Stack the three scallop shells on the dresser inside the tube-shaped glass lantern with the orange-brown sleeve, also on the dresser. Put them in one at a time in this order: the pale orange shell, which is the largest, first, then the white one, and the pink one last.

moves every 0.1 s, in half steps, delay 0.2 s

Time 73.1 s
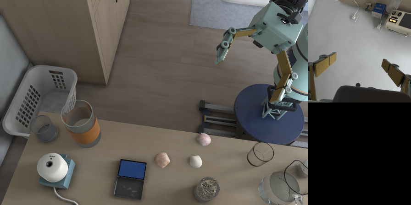C560 R565639345450513414584533457176e654521439

hold
B504500500
B514500500
B529500500
B542500500
B551500499
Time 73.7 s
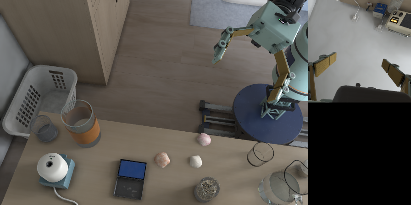C560 R562639346450513414584533456176e652521440

B556499499
B557499499
B553500500
B545500500
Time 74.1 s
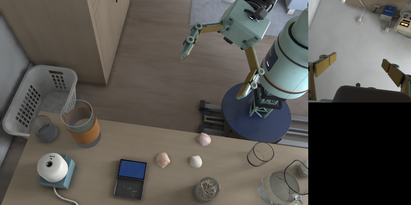C560 R543639348450514414584533456176e632521443

B534500500
B521500500
hold
hold
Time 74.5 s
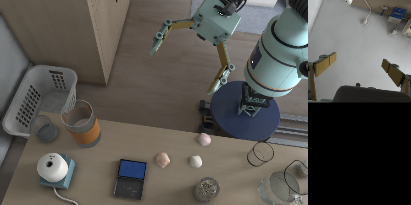C560 R521639352451514414584533457176e612522446

hold
hold
hold
hold
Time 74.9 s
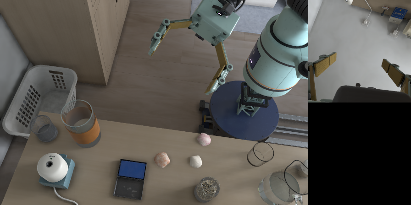C560 R521639352450514414584533457176e610521446

hold
R498510499503496499460
R494524499505492498460
R487548500509484496460
R484568501513478491500
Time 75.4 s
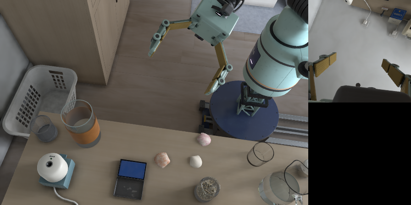C560 R521640351452515414585534459176e610522446

R479588501519472489500
R479598498523470489460
R479604498525470490460
R479604496526472488460
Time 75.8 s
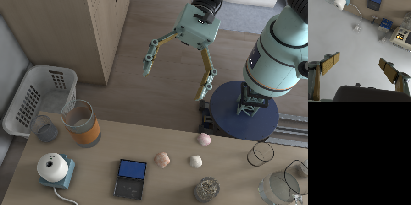C560 R517656351468526409592532477150e596527446

R479606496528474489460
R480608495527474491460
R481608493526474493460
R479610492526476493460
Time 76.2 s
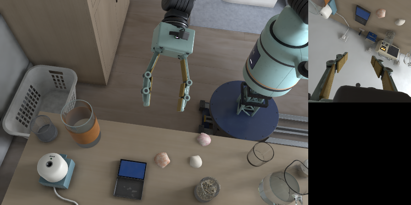C560 R513679350491544411596527503093e579538444

R479610492526476493460
R479610494526476493463
R479612492523476494500
R481612493522478496500
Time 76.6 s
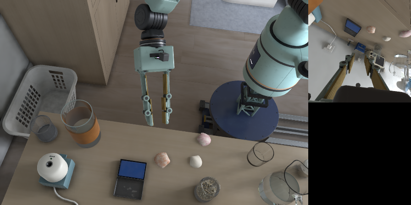C560 R509700349509557419595519524042e562552438

R481610493522478496500
R481604493522480496500
R483592494520482496500
R487574494516486499500
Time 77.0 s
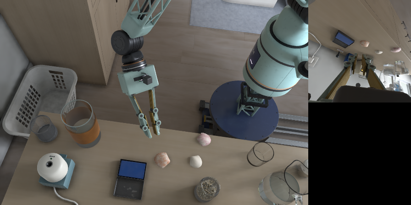C560 R504727347529570434588507546020e547571429

R493550496511492501500
R496530498506496501500
R497512501
hold
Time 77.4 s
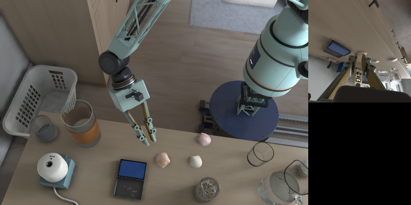C560 R501741346537575445583500556020e539585421

R500498500501502503500
R500498500
hold
hold
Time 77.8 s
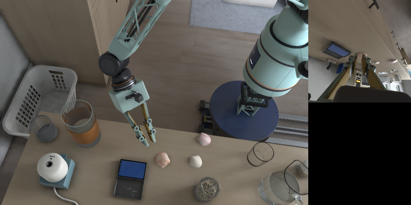C560 R501742346536576445583500555020e539586420

hold
R508500488
R520500474
R539502454
R553504439
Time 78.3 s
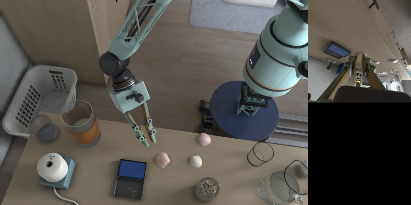C560 R501742346536576445583500555020e539586420

R560512429
R560518429500502500500
R551530438
R539538453
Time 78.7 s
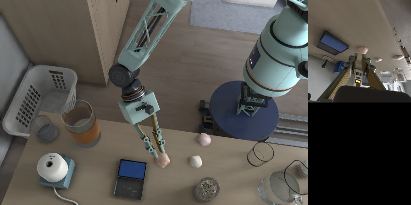C560 R512743333536576446583500555020e544584411

R521538472
R510530489
R503522499
R500514500
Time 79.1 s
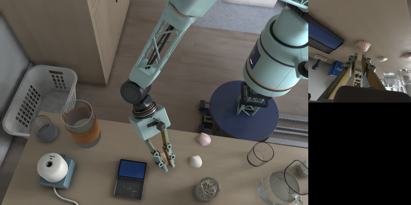C560 R520751323536576446584500555020e547588402

R496506503
R495508506502502501500
R488508514502506501500
R481508524502512501500
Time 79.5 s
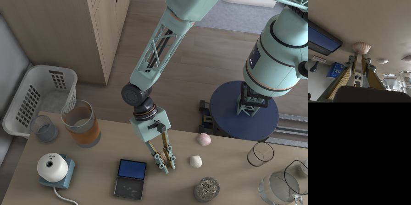C560 R521753323536575445584500555020e545590401

R477508533502520501500
R474510538502528501500
R474512543503532499500
R474512547504532500500
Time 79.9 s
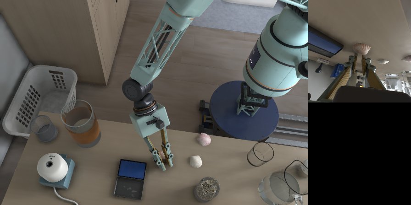C560 R518753326531575442588501547019e545588405

R477510551504532500500
R479510550504534500500
R484510550505534498500
R487510552505532498500
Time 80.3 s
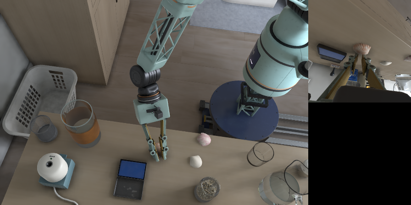C560 R512753335517574435597501526019e544584412

R489510553504532500500
R492510552504532500500
R496508552505532498500
R497508550505530498500
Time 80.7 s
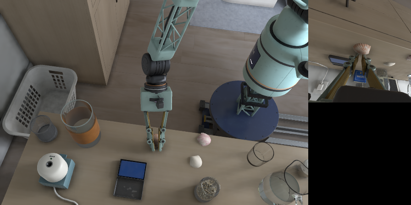C560 R509753345501574433600500502018e545579418

R500506540504524500500
R503506530504518500500
R504506520504512497500
R501506512504506497500
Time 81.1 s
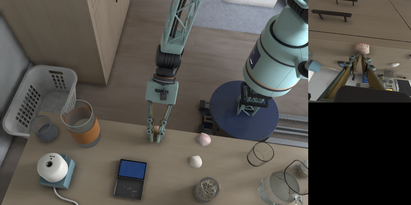C560 R508753355487575435598501481018e546576421

hold
hold
R501506503
hold
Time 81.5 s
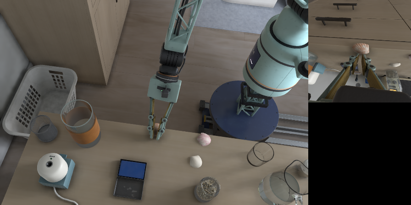C560 R509753357484575436597500476018e547574422

hold
R501500503
R501492503501502498509
R501478503500500500500
R500466504498498504510
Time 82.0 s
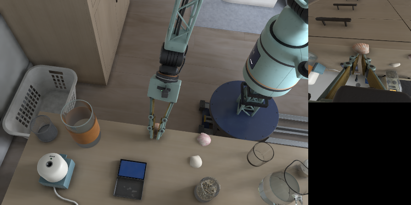C560 R509753357484576436597500476018e547574422

R502462519493488514500
R505468534487476525500
R504478545481472533500
R506486546479470537500
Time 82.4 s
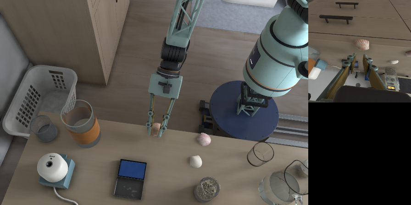C560 R509747359483574435598504479029e549570425

R506494546480470539500
R507498544482472540500
R506502541481474542500
R506506541482474545500
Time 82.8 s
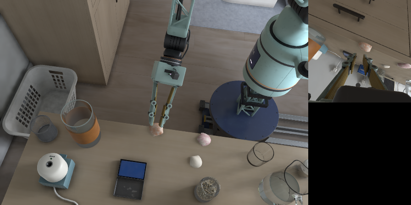C560 R510743369480560423596529498029e541575438

R505510538481474546500
R505514534482476549500
R504522529482478549500
R504526522482478549500
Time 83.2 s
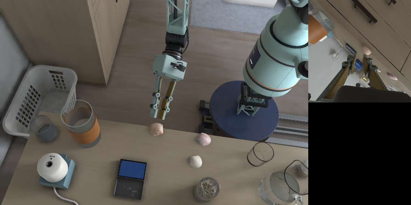C560 R512744377478544413580559510029e529588450

R503532517481480551500
R503534513482482554500
R502536505481484555500
R500536500482486554500
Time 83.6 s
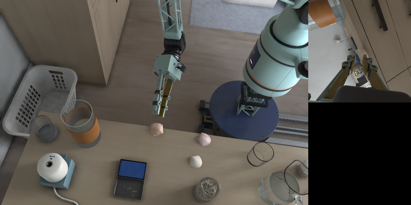C560 R513749382479526406551585512030e517610461

R500534496484488546500
R500526491486490538500
R499518493489494526500
R501512494495498515500
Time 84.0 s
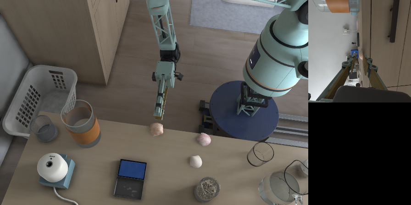C560 R513756382484507402514599505029e509633465

hold
R500500500499502502500
R500500500
R500500500500500500500
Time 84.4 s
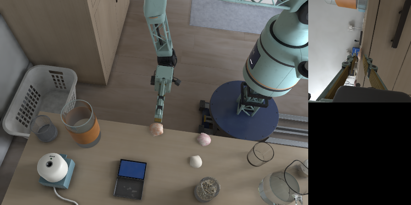C560 R513759381487500401500600500029e507642464

R498500499
R493500501500494500500
R487500498500488500500
R484500492500480500500
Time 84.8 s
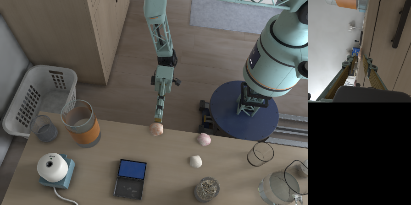C560 R513759381487500401500600500029e507642464

R481500484500474500500
R486500475502474501500
R495500470502478501500
R499500475503486499500
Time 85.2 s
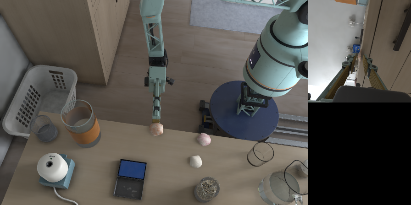C560 R510759380498499400500600499030e507642464

R501500485501494498500
R503498495500500500500
hold
R500500500
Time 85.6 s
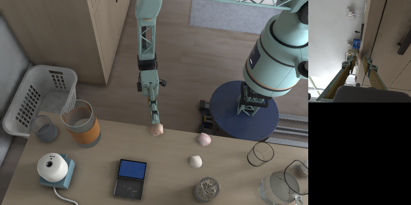C560 R509759374514500401500600500029e508641459

R498500499500500500470
R500500500
hold
hold
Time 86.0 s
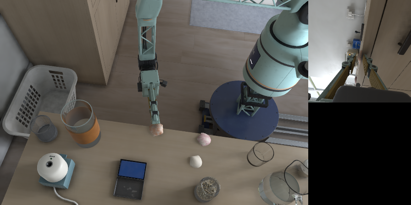C560 R509759374513500401500600500029e508641459

hold
hold
hold
hold
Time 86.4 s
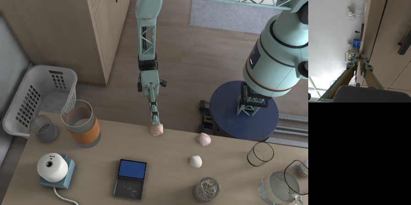C560 R509759374513500401500600500006e508641459

R500494500
R500486500
R498470499502498501500
R494454499506496501500
R483434498513492500500
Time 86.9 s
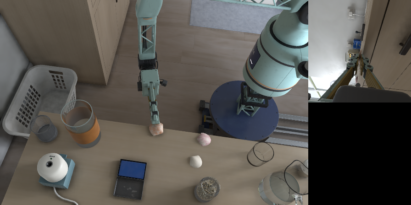C560 R509757374513500401500600500006e508640459

R473418495521488499500
R462410492527484500500
R455410491529484501500
R449412490530488502500
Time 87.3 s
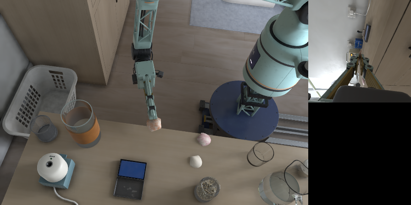C560 R505742373519511402500599511006e513621459

R445410488532490503500
R442410486536492505500
R438412485536492505500
R436414486536494505500
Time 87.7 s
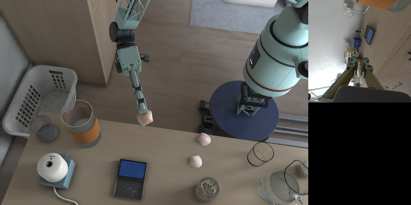C560 R493723371529534410497594534006e525594455

R434416485535496506500
R435418483534498508500
R432422484536500509500
R428428482537502512500
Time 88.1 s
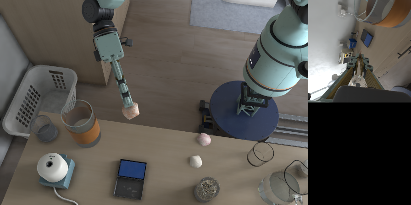C560 R479704368532558425492581558006e537577449

R427430481538502513500
R422440481539504515500
R417452478543506517500
R414470479544508520500
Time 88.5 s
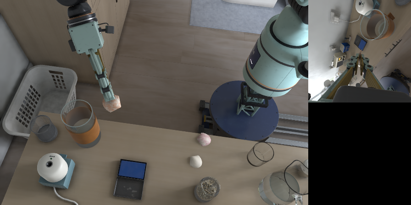C560 R466689366528576442487563576006e544570441

R412486478545510522500
R420496480539510524500
R435504483534508522500
R452508489525506517500
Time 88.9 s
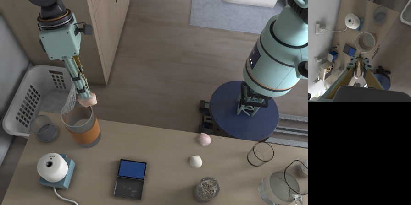C560 R445680361513595472486530594006e543576427

R468508493516504513500
R486508497507500508500
R496506498503500504500
hold
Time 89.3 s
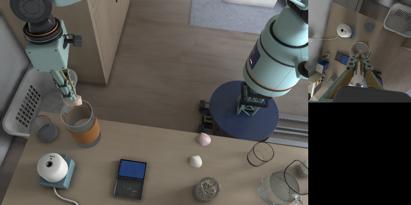C560 R436681359503599487487513598006e541584417

R502502501500500500500
hold
hold
R501510498
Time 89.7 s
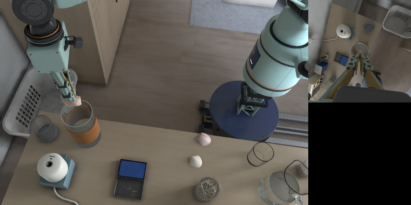C560 R436681359502599488487512598006e542584417

R503520499
R504540497499500502500
R504560496
R504578491496500503500
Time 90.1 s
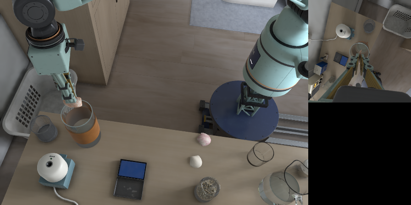C560 R436684359502599488487512598006e542584417

R502588487496500503500
R502590487
R500590487
R499592488
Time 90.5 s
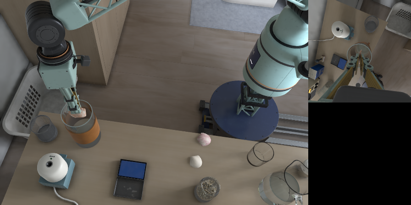C560 R437701357501599486487514598006e541586415

R500592487
R500590487
R500588487
R501578489
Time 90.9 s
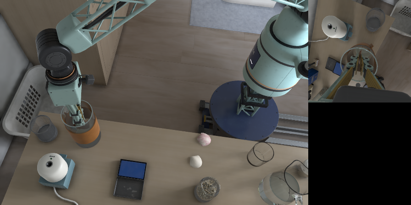C560 R437721354501599486487514598006e537595412

R500564491
R501544494
R500530496
R499518497
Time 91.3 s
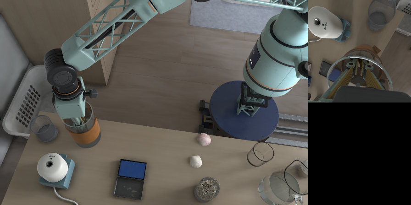C560 R437737352501599486487514598006e533603409

R499512497499500502513
R501508498
R502504501
hold
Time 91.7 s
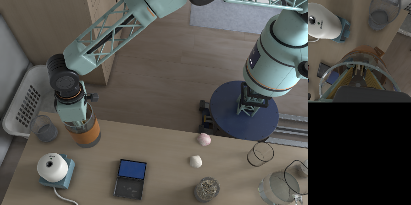C560 R437740351500599486487514598007e533605408

hold
R499500502500500500500
R500500504503500499504
R499500506504500500500
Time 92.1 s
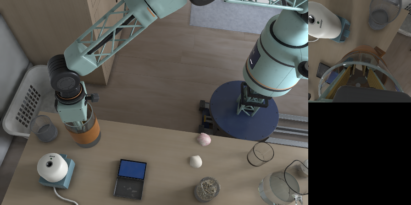C560 R437741351500599486487514598019e533605408

R500500509506500501500
R499500511509500500500
R499500511509500500503
R498502508509500500500
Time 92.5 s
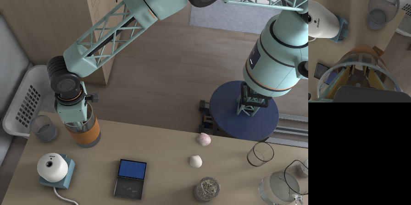C560 R437741353500600490487509599023e533606407

R500504509511500501500
R500506509511500501500
R500504509509500500500
R498502508506500501500
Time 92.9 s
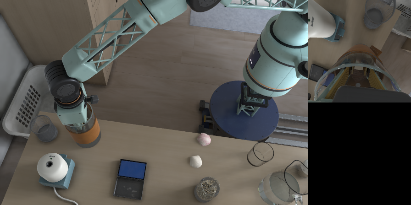C560 R436741355499600497487503599026e533608405

R500506504506500501500
R502506505
hold
hold
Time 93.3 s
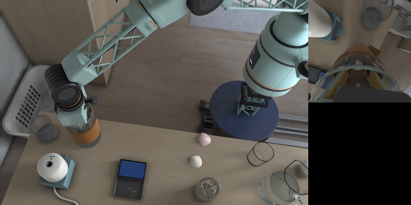C560 R436742356499600503487497599026e533610403

hold
hold
hold
R500486500
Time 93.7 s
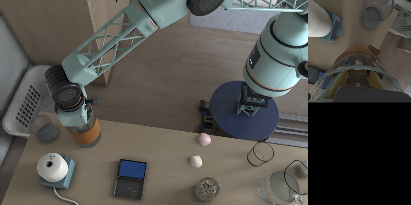C560 R437743356499600503487497599026e533610403

R500466500
R500434500
R501408498498500499500
R501390498
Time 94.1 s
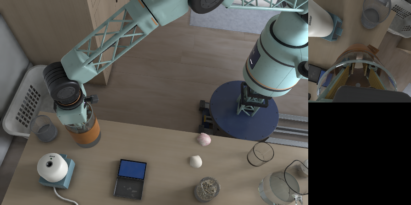C560 R437738357499600503487497599026e534608404

R499382497497500496500
R500380496497500496500
R504380496497502496494
R525390495494508495500
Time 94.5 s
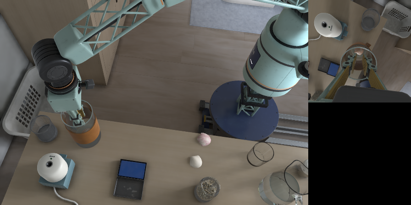C560 R437714356499600501487499599026e538598406

R549404496490514488500
R585438496486520479500
R611478493484526474500
R621514491484530470500
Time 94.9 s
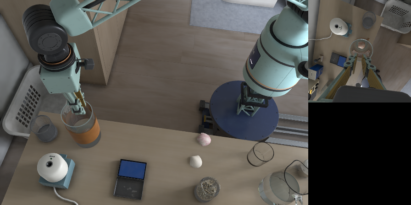C560 R444692355504600495494505600020e544586410

R622532490485530468500
R615552490487528469500
R613560490488526470500
R608566490490526470500
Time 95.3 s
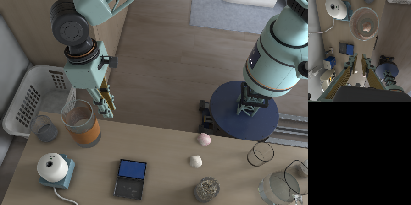C560 R469695353519596481517515597020e552572416

R606572489490526470500
R606574490492526471500
R603576491495528475500
R604578489496528476500
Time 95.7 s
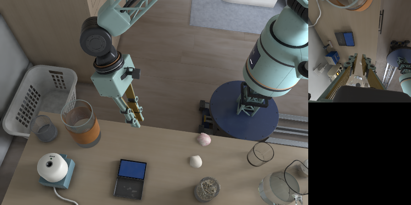C560 R493710351532590469539517591020e554568418

R604578489496526476500
R601580490499526475500
R598576491501526476500
R587566492501522480500
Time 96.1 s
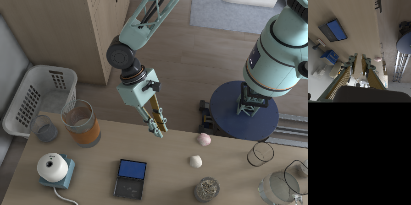C560 R514726348539583460559511580020e554568417

R572558494501518485500
R552542495504512488500
R532524498502508492500
R513510500
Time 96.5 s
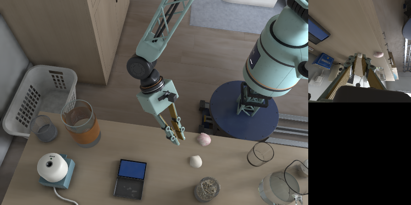C560 R532739347542578454572503569020e552573414

R504504502501500498500
hold
hold
R510502489
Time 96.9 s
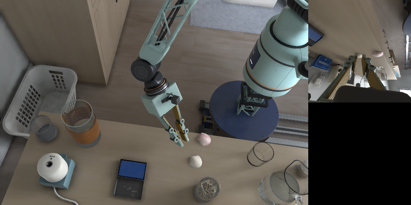C560 R534741346543577453574500568020e551574413

R522502475
R541504454
R556506441500502500500
R566512430
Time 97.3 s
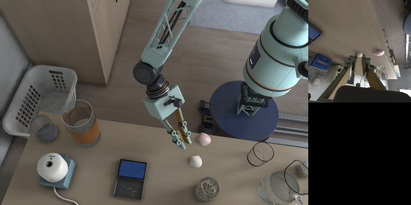C560 R537742343543577453573500568020e552574411

R565520429
R555530440500502500500
R543540454
R527538473
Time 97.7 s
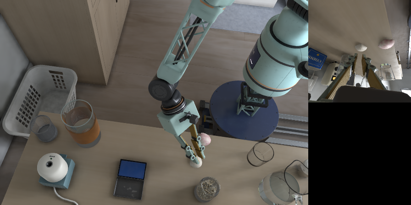C560 R551745328543577454574499567020e559574400

R512534486497502501500
R502522496
R499514502
R496508503
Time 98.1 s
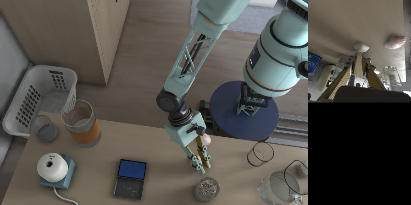C560 R556753323542577453575500567020e560579392

R495508506500502500500
R489508512
R481510520502506501500
R474510525502512501500
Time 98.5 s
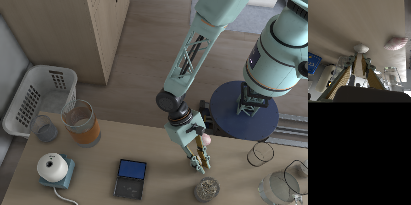C560 R556753323542577452575500566020e558580392

R470510532502518501500
R468510537504522502500
R465510543504524502500
R467510544504526502500
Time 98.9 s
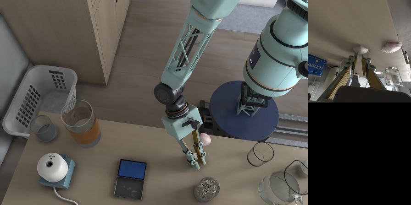C560 R551753328538576447581500558020e556580396

R468510546504526502500
R471510548504526502500
R472510551504524502500
R474510552504524502500
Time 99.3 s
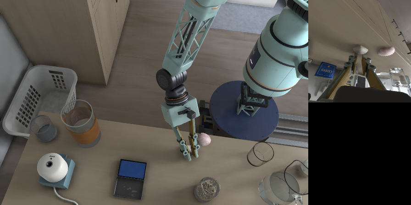C560 R544753337527576441591500542020e553577404

R477510551504526500500
R481510551504524500500
R485510548504522500500
R489508539504518500500
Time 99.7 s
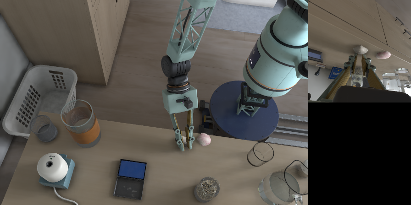C560 R540753346517576437596500527020e551574412

R493508528504512500500
R496508516504508500500
R497508510
R499506506
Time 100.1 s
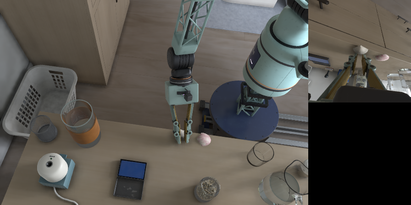C560 R537753354508576436599500513020e550573417

hold
hold
hold
R501500503
R501492503500500500510
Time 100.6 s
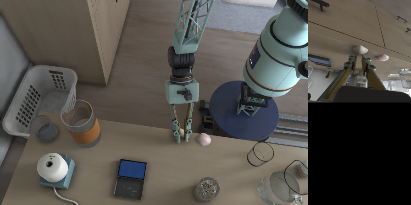C560 R537753354508577436599500512020e550572417

R501476503
R504464504495498502500
R519464507479488505500
R529470513463480511500
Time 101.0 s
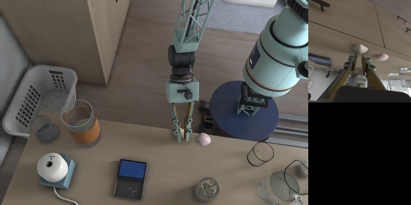C560 R537751355507577436599500512021e552570418

R533480519456476516500
R534488522457476523500
R528498525461478529500
R526504529463480533500
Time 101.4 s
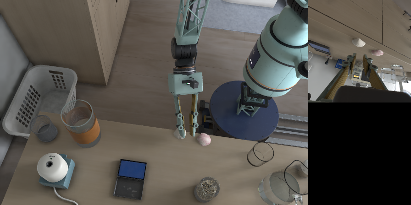C560 R543744357510563423597512522030e546573426

R520508532466482537500
R517512533468482537500
R514514534470486541500
R509518536472488542500
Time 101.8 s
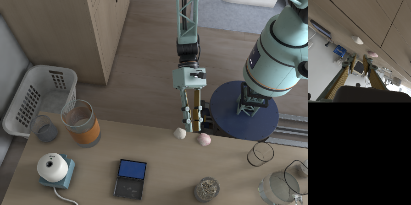C560 R548745363508545411586542529030e532589436

R502522537473492545500
R491526536476496548500
R483528534478500549500
R476528530479502550500
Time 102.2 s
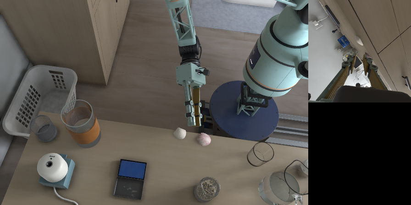C560 R550747370505531405568569526030e519608447

R471528526480506553500
R469528518482508554500
R469526509483508547500
R473522500486506538500
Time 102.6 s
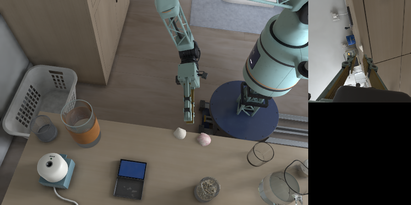C560 R545754377495514401532594512030e510630457

R480516495491506527500
R488510496495506515500
R495504497496504507500
R498502499499502502500
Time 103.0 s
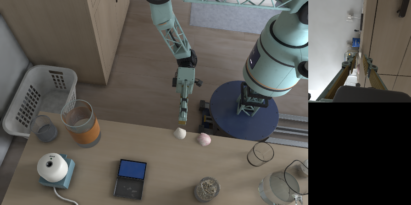C560 R540758378489502401505600502030e507647458

hold
hold
R497500492
R494500481
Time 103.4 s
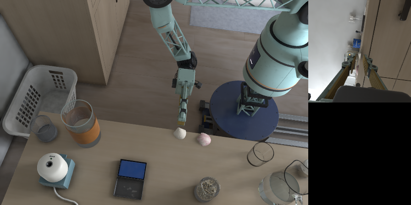C560 R539759378487500401500600500030e507649458

R493500470
R494500463
R497500470
R497500483
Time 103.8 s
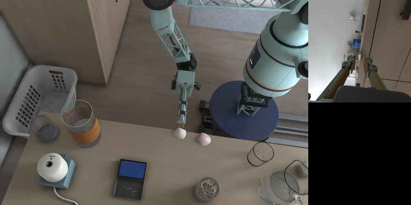C560 R538759374487500401500600500030e507649453

R498498495
hold
hold
R500500500500500500470
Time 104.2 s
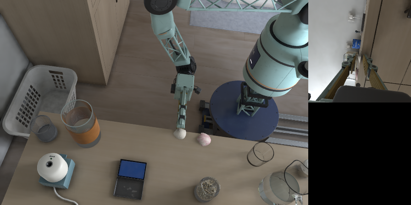C560 R537759370487500401500600500030e508648447

hold
hold
hold
hold
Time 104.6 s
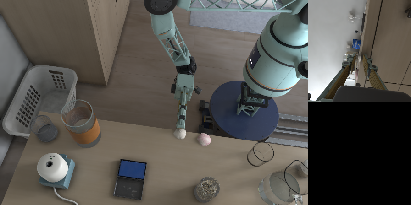C560 R537759369487500401500600500026e508648447

hold
hold
hold
R500494500
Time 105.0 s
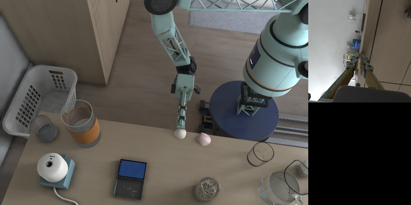C560 R537759370487500401500600500007e508648447

R500484500
R496468500503498499500
R489450499504494500500
R479436496507488499500
R469430495512486499500
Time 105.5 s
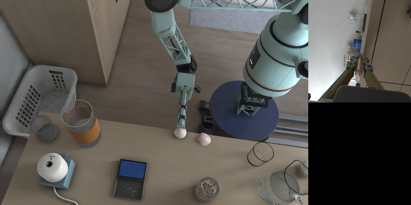C560 R537756370487501401500600501006e509644447

R462430496514484498500
R455430495517484497500
R451434495519486498500
R445432495521486499500
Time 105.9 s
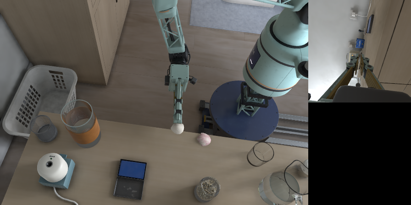C560 R531741369496508400501600508006e515618450

R439432496523486498500
R434428494525486499500
R427426494527488500500
R421426492529490501500
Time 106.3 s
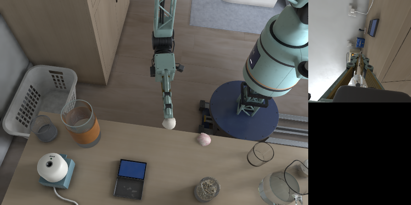C560 R519727368509523403501597523006e527591452

R419426493530490502500
R416426494530492504500
R416428494531494505500
R414430493530496506500
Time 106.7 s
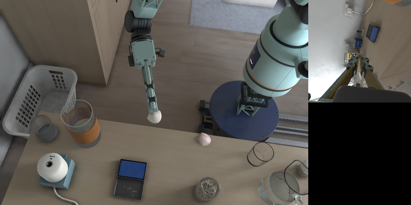C560 R503711367520543412498590543006e541571451

R413434490530498506500
R411436491532498507500
R408442487534498508500
R404448485535500511500
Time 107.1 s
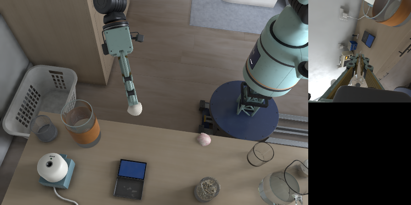C560 R484695366523563426493577563006e549562447

R403456485537502512500
R401468484539504515500
R399486483543506517500
R404502485542506519500
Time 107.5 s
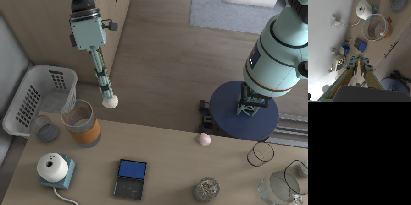C560 R463683364520582446488557581006e549565439

R417516487538506519500
R437520491529506517500
R458518495520506514500
R477514497513502509500
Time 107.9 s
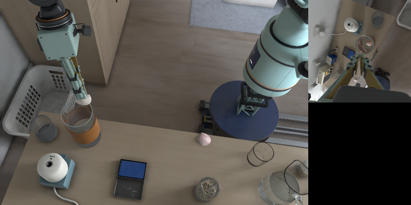C560 R442680361509596473486528595006e543577425

hold
R501508498502500501500
hold
hold
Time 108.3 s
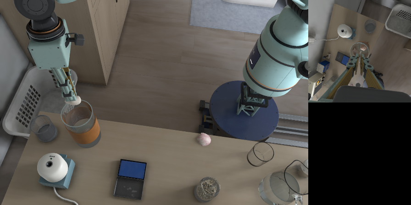C560 R436682360502599483487517598006e542582420

R502502501
hold
R502502501
hold
R502502501
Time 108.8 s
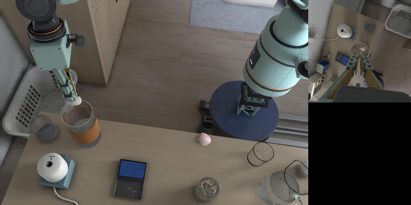C560 R436683360502599483487517598006e542582420

hold
hold
R499508497498498499500
R499520497498496499500
R498542495499492497500
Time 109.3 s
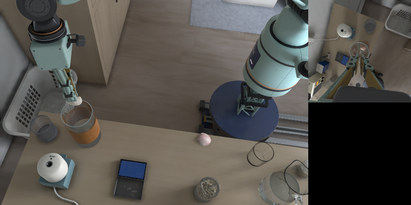C560 R437683360502599483487517598006e542581420

R498558490497490496500
R498574486497490496500
R503578486497490496500
R505582485
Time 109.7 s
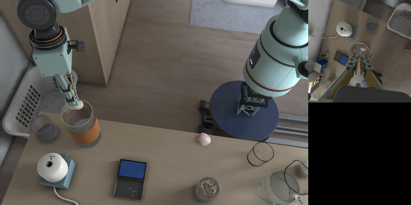C560 R436691359505598482482518597006e539586419

R505582485498498499500
R508580484
R506582483499500502500
R508582484
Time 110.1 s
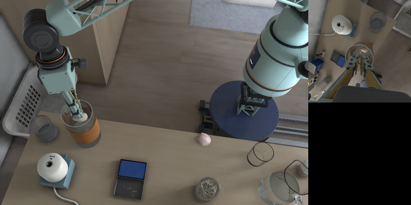C560 R437709356509598481478520595006e535595416

R507580486
R507576486
R505570487
R504558488
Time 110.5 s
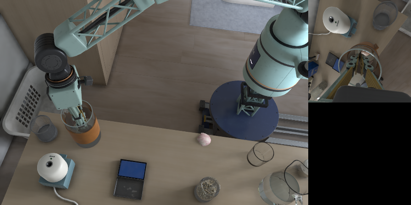C560 R439724353509598481478520595006e533602413

R504542493
R503528495
R502518496
R501512498
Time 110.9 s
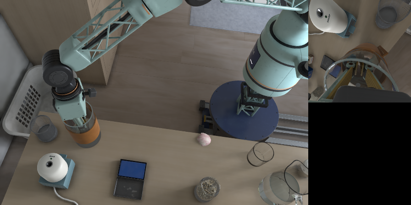C560 R440739350508598481478520595006e531608410

R501510498497500501512
hold
hold
hold
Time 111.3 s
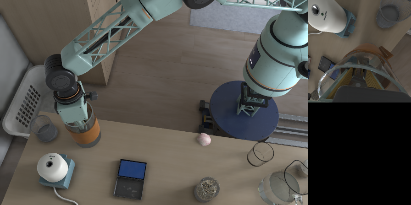C560 R440742349507598482478519596007e531609409

R501506498496500498500
R499506502498500499500
R498506504500500500504
R496508507504500502500
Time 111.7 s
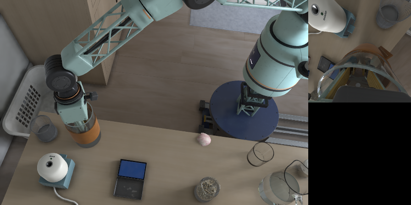C560 R440742350507598483477518596017e531609409

R496508509505500503500
R497508510505500503500
R495508513507500504504
R495506513509500504500
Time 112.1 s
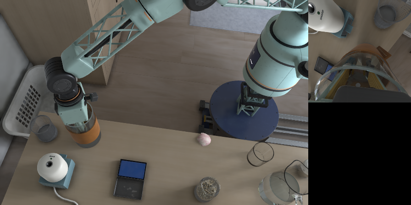C560 R439743351506599488477513596021e531610407

R494504513509500504500
R495502511510500503500
R495502511510500503500
R498500508507500504500
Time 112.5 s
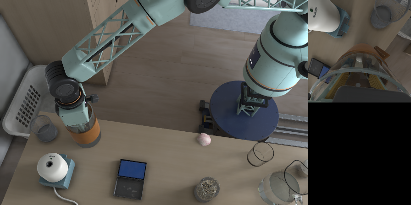C560 R438744353503600494477507597026e532610406

R498498508505500503500
hold
R499502502502500501500
hold
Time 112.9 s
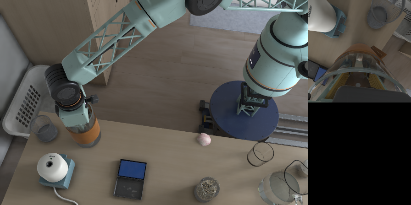C560 R437744356501600500477500597026e532610404

hold
hold
hold
hold
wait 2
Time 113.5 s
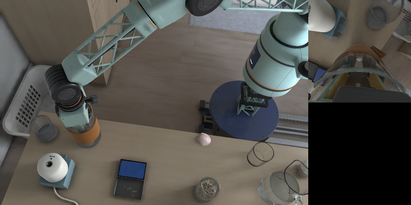C560 R437744356501600501477499597026e533610404

R501486498
R501468498
R500436500
R498412499
R498392499
R500386500
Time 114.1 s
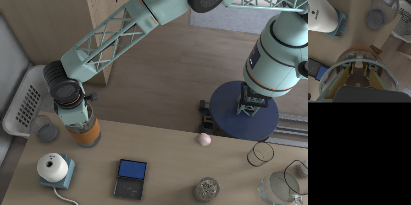C560 R437737356500600501477499597026e534607404

R500382500
R501382498498500499494
R511388501495506497500
R527396505487512494500
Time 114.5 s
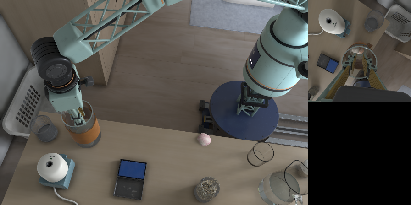C560 R437716356500600501477499597026e539596407

R559424512479522487500
R589458515472532479500
R602492520471536477500
R606512520472538475500
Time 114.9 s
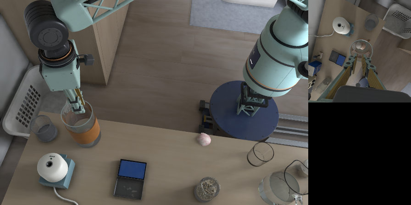C560 R444692356502600492486508599020e545581413

R609528519475538474500
R608536521478536473500
R606544520479534474500
R605548519481536475500
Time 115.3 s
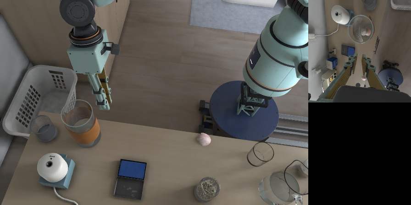C560 R466693360511595470516528595020e555563426

R605550519484536474500
R605554519486536475500
R605556519488536476500
R605556519491536478500
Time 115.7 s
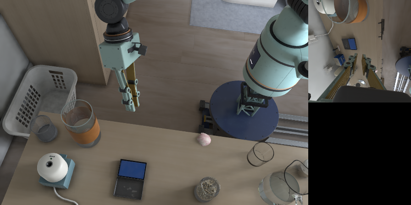C560 R489702364515587453545536582020e561554434

R605558519494534477500
R602558520496534476500
R602556520498534477500
R603556518499534475500
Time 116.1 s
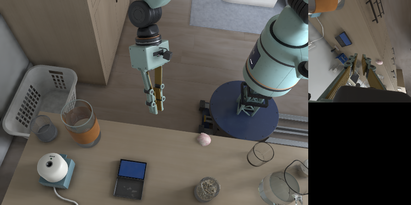C560 R511714368513580442571533562020e564550438

R600556519501532476500
R598558518503532477500
R598556518505532476500
R596554519505530476500
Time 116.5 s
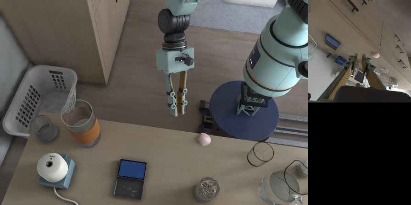C560 R530725371510577437588523542020e564551438

R584546515505526480500
R568538512506520483500
R547526508505514487500
R529518505504508491500
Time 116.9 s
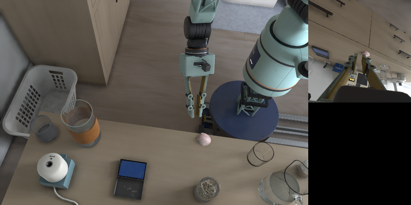C560 R552737376505577437598507517020e560555434

R514508503
hold
hold
hold
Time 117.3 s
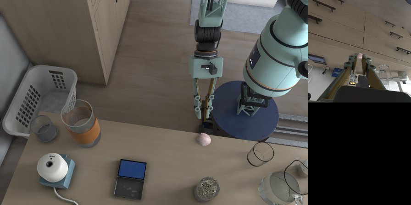C560 R559742377505579438600501509020e559557431

hold
hold
R501500489
R504500475
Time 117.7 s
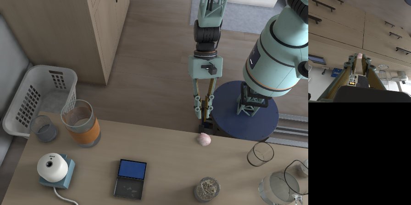C560 R559741377506579439600500510020e559557431

R506502452
R506504434
R509508420
R510512418
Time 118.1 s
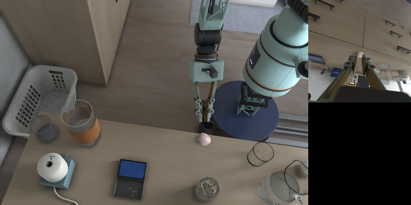C560 R560742372506579439599500510020e561557426

R509518420497500501500
R508526426
R505534440
R505538460
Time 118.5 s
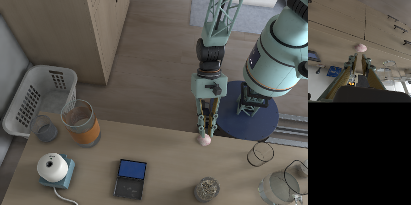C560 R562744356507579439599500510020e565560411

R501534480497500501500
R499526493
R500516500
R500510500500500500500
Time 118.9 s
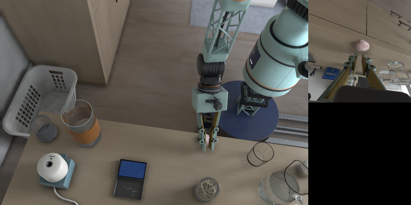C560 R563751345507579439599500511020e564567401

R501510503
R499510506
R499510515
R497510523
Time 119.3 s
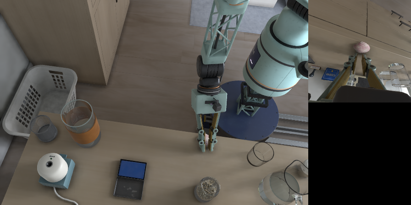C560 R563753345507578438599500511020e562569401

R497510528
R498510526504502500500
R499508520
R500508513
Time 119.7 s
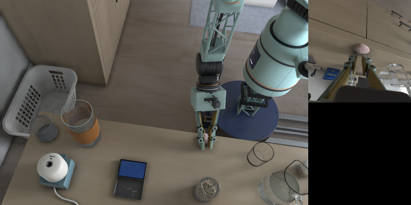C560 R562753347507577437599500511020e560570403

hold
hold
hold
R500502504
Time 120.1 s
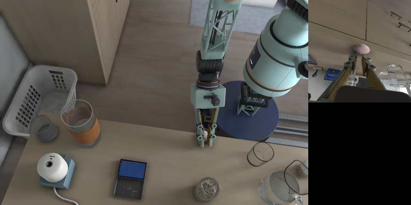C560 R562753350506578437600500510020e560570405

R502494505502500501507
R500480504
R500466504499498502509
R499462520492486512500
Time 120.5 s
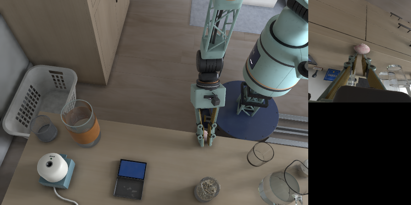C560 R562753350506578438600500510021e560569405

R497466537483476521500
R493474546476470526500
R493484546472468529500
R493494546470470532500
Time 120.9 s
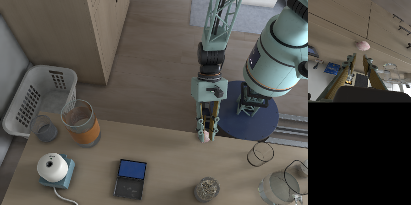C560 R562746353505576435598507516030e561564412

R494498544470470532500
R493502541470472534500
R494506539470474534500
R495512538469476536500
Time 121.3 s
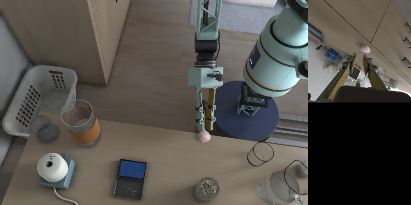C560 R561743363505564423588533534030e546573426

R496516534468476537500
R495522529466478541500
R495526522464480540500
R496532516463482542500
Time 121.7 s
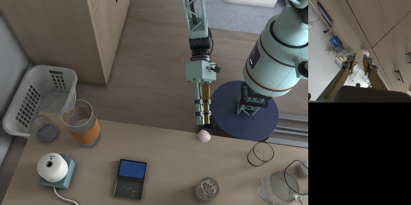C560 R559745371505548413568562539030e529591441

R499534515462482544500
R499536511462484544500
R499536506463488542500
R501532498468490537500
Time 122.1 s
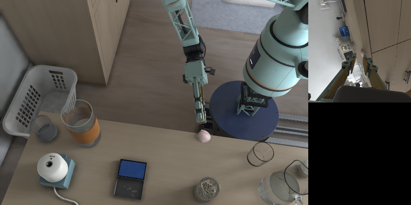C560 R559751376508524403534590526030e515619453

R502526496474494529500
R502518496483496521500
R501510498489500512500
R501504498
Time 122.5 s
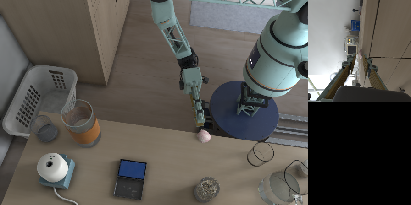C560 R559758376513504401506600505030e508644456

hold
R500500500502500501500
hold
hold
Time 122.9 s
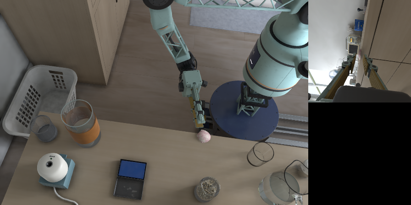C560 R559759376513500401500600500030e507649455

R503500495
R504500488
R505500478
R505500471
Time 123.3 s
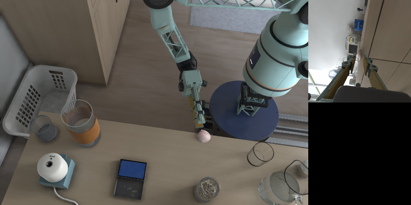C560 R559759375513500401500600500030e507648455

R506500470
R504500475
R504500484
R500500491
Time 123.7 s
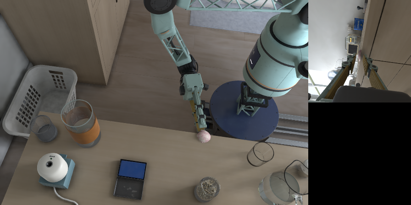C560 R560759370513500401500600500030e508648447

hold
hold
R500500500500500500470
hold
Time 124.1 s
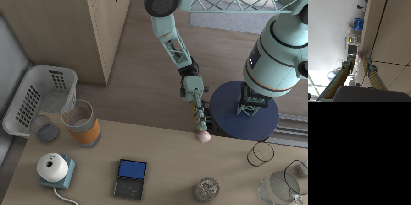C560 R560759367513500401500600500030e509648444

hold
hold
hold
hold
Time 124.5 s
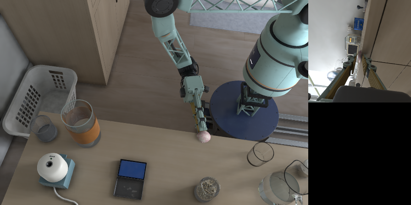C560 R560759367513500401500600500017e509648444

hold
hold
R500494500
R500484500
R497468501500498500500
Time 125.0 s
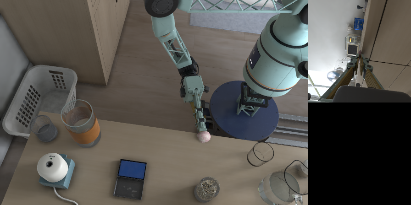C560 R560759367513500401500600500005e509648444

R489452499503496499500
R476438499507492499500
R465430498511490501500
R456428498514488503500
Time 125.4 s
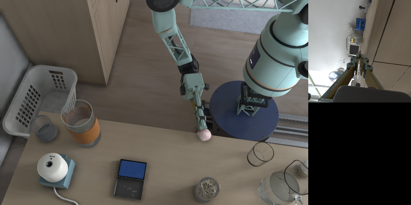C560 R559753367514501401500600501005e510640444

R450432497516490504500
R443436498516490504500
R435436496516492504500
R424436495520492505500
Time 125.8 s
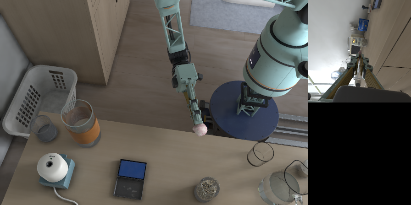C560 R550738367522512403498599511005e518611447

R418434494524492505500
R411434495526492506500
R407434494526494506500
R404436494526496506500
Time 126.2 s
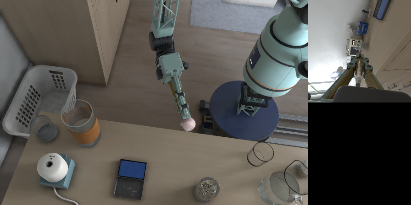C560 R535724366529526408494596526005e531586448

R403438494527498509500
R403440494527498509500
R401442493527500509500
R399446492529500510500
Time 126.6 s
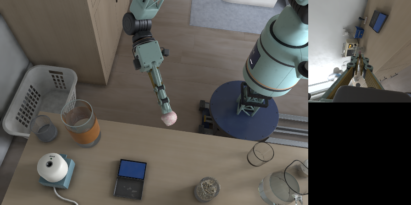C560 R517712365533543416489590542005e543569447

R399446492529500510500
R398448494529502513500
R396452493529504513500
R397456491529504513500
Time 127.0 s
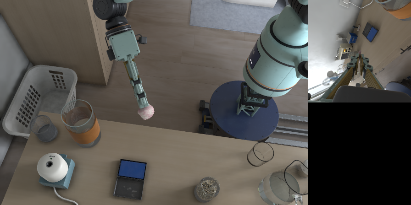C560 R492697364533564431482576562005e549563443

R393462491530506515500
R390466492532506516500
R390472492533506519500
R388484491535508520500
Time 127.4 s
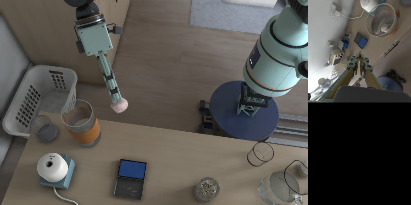C560 R469687363526581448478558579005e549565437

R397492491532508521500
R414500493529508519500
R437504495522506518500
R459506497513504513500
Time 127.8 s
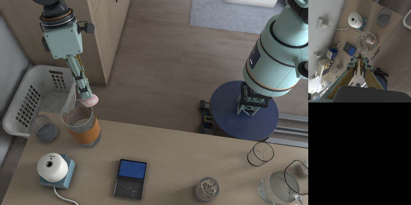C560 R448681362516593466477536590005e543576427

R479506498507502508500
hold
R501506498
hold
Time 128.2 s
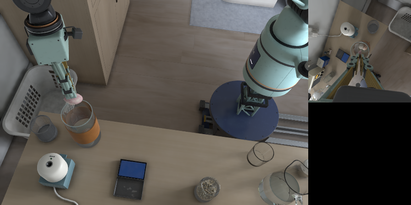C560 R436680361505598480478521595005e540583422

hold
hold
hold
R500502500
hold
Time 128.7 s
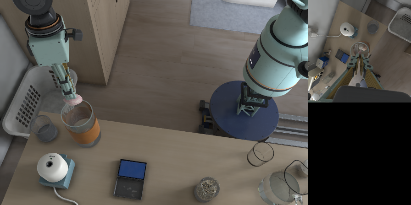C560 R436681361504598480477520595005e541582422

R500502500
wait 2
R501510498
R502524496
R502546492
R502564487
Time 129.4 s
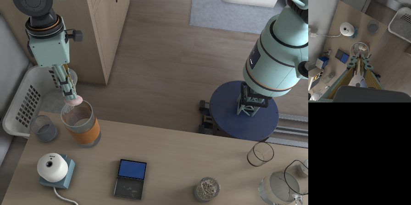C560 R436683361505598480477520595005e541583421

R504578484
R504584484500500500500
R505584482
R505588482
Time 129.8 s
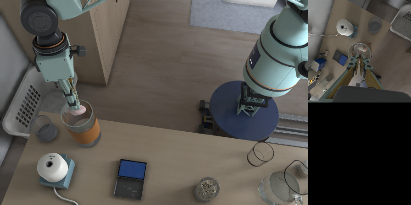C560 R436695359505598480477520595005e539587419

R505586480
R505584482
R505584482499500502500
R504580484
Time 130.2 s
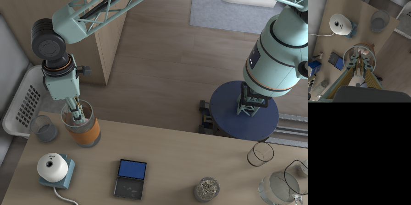C560 R437716354506598480477520595005e536594416

R503568486
R503552490
R503534495
R500522496
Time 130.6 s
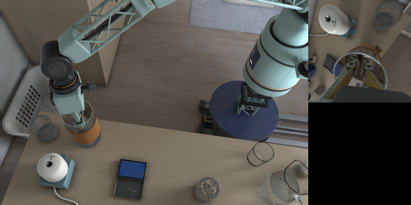C560 R438732351506598480477520595005e533602412

R502512496
R501512498500500500513
R501512498
hold
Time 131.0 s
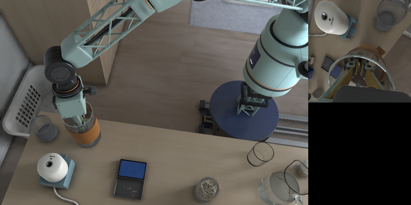C560 R438736350505598480477521595005e532604411

hold
R500500500
R499500502502500501500
R499500506504500502504
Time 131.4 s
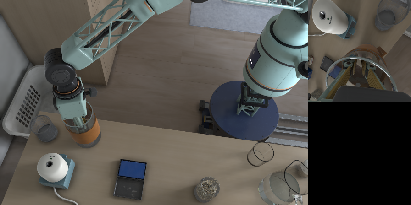C560 R439737350505598481477520595018e532605411

R498500508506500501500
R497500510508500502500
R497502510510500503500
R497502510510500503504
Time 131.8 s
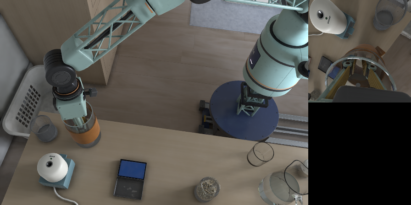C560 R438737351504599485477516596022e532605410

R497506510510500503500
R496508512512500504500
R497508510512500504500
R498512508510500503500
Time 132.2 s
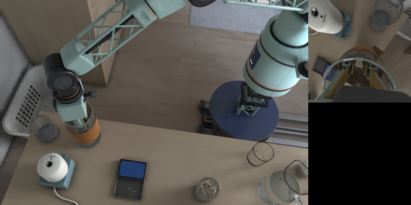C560 R438738354502600492477509597026e533606408

R498512508508500502500
R497510505508500502500
hold
hold
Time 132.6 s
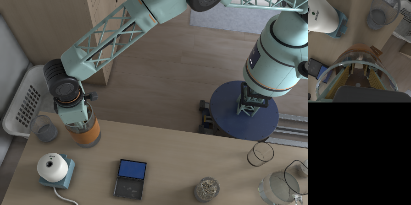C560 R437740355501600499477502597026e533608405

hold
hold
hold
hold
hold
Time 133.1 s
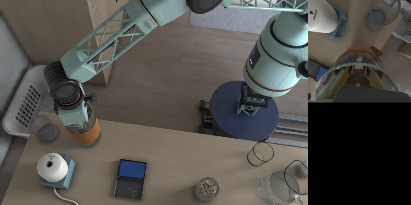C560 R437741355500600500477500597026e533609404

R500498500
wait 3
R502486501
R502468501
R500436500
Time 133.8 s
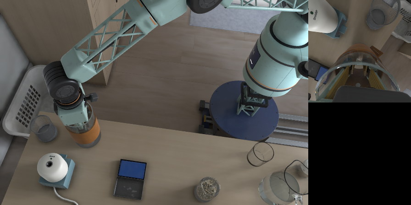C560 R437741355500600500477500597026e533609404

R498414499
R500394500
R500384500
R501382498
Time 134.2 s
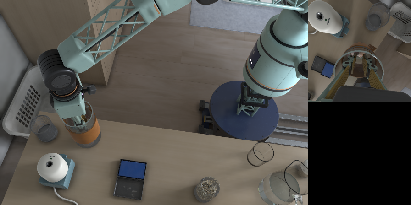C560 R437726356500600500477500597026e536602406

R502384501498502499514
R511394514490514497500
R522406531479526496540
R531428545468538493540
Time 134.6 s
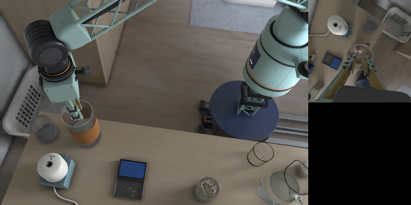C560 R438701356499600498478502598026e541592408

R540450554462546487540
R542468559461550485540
R544474560462550483540
R542476559462550483528
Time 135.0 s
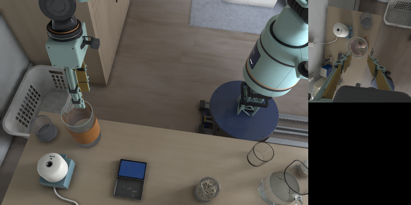C560 R445687365500597476508524597075e549571424

R540480558464548482500
R535484551470542485500
R529490541478536487500
R519492530486524488500
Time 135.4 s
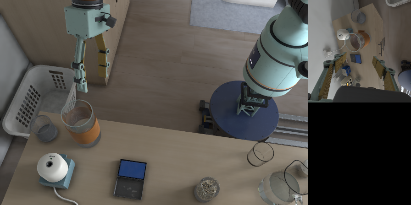C560 R453682376497588453540544580110e558555443

R511494519491514491500
R505500507
hold
R500502500
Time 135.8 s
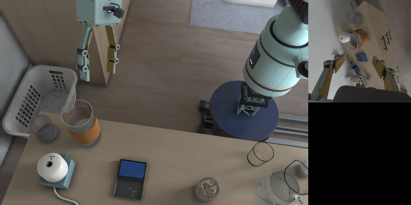C560 R457680383492582443559550563110e562549451

R500500500500500500500
R500500500
hold
hold
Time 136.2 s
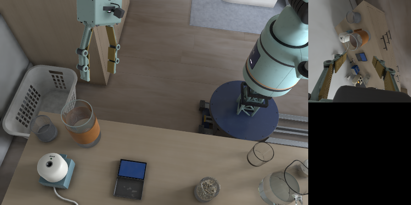C560 R458680383492582443559550564110e562549451

hold
hold
hold
hold
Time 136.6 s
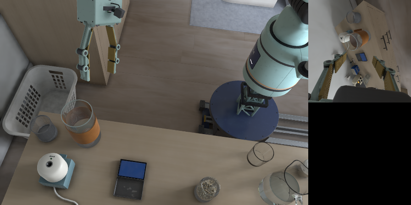C560 R458680383492582443559550564110e562549451

hold
hold
hold
hold
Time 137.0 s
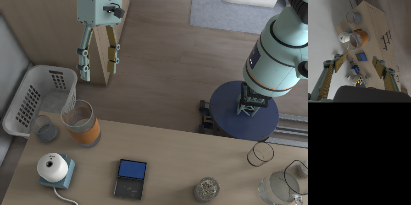C560 R458680383492582443559550564110e562549451

hold
hold
hold
hold
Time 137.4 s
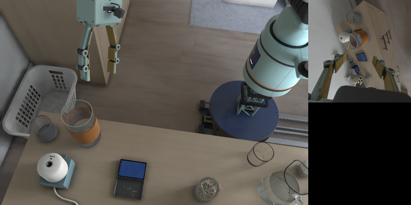C560 R458680383492582443559550564110e562549451

done
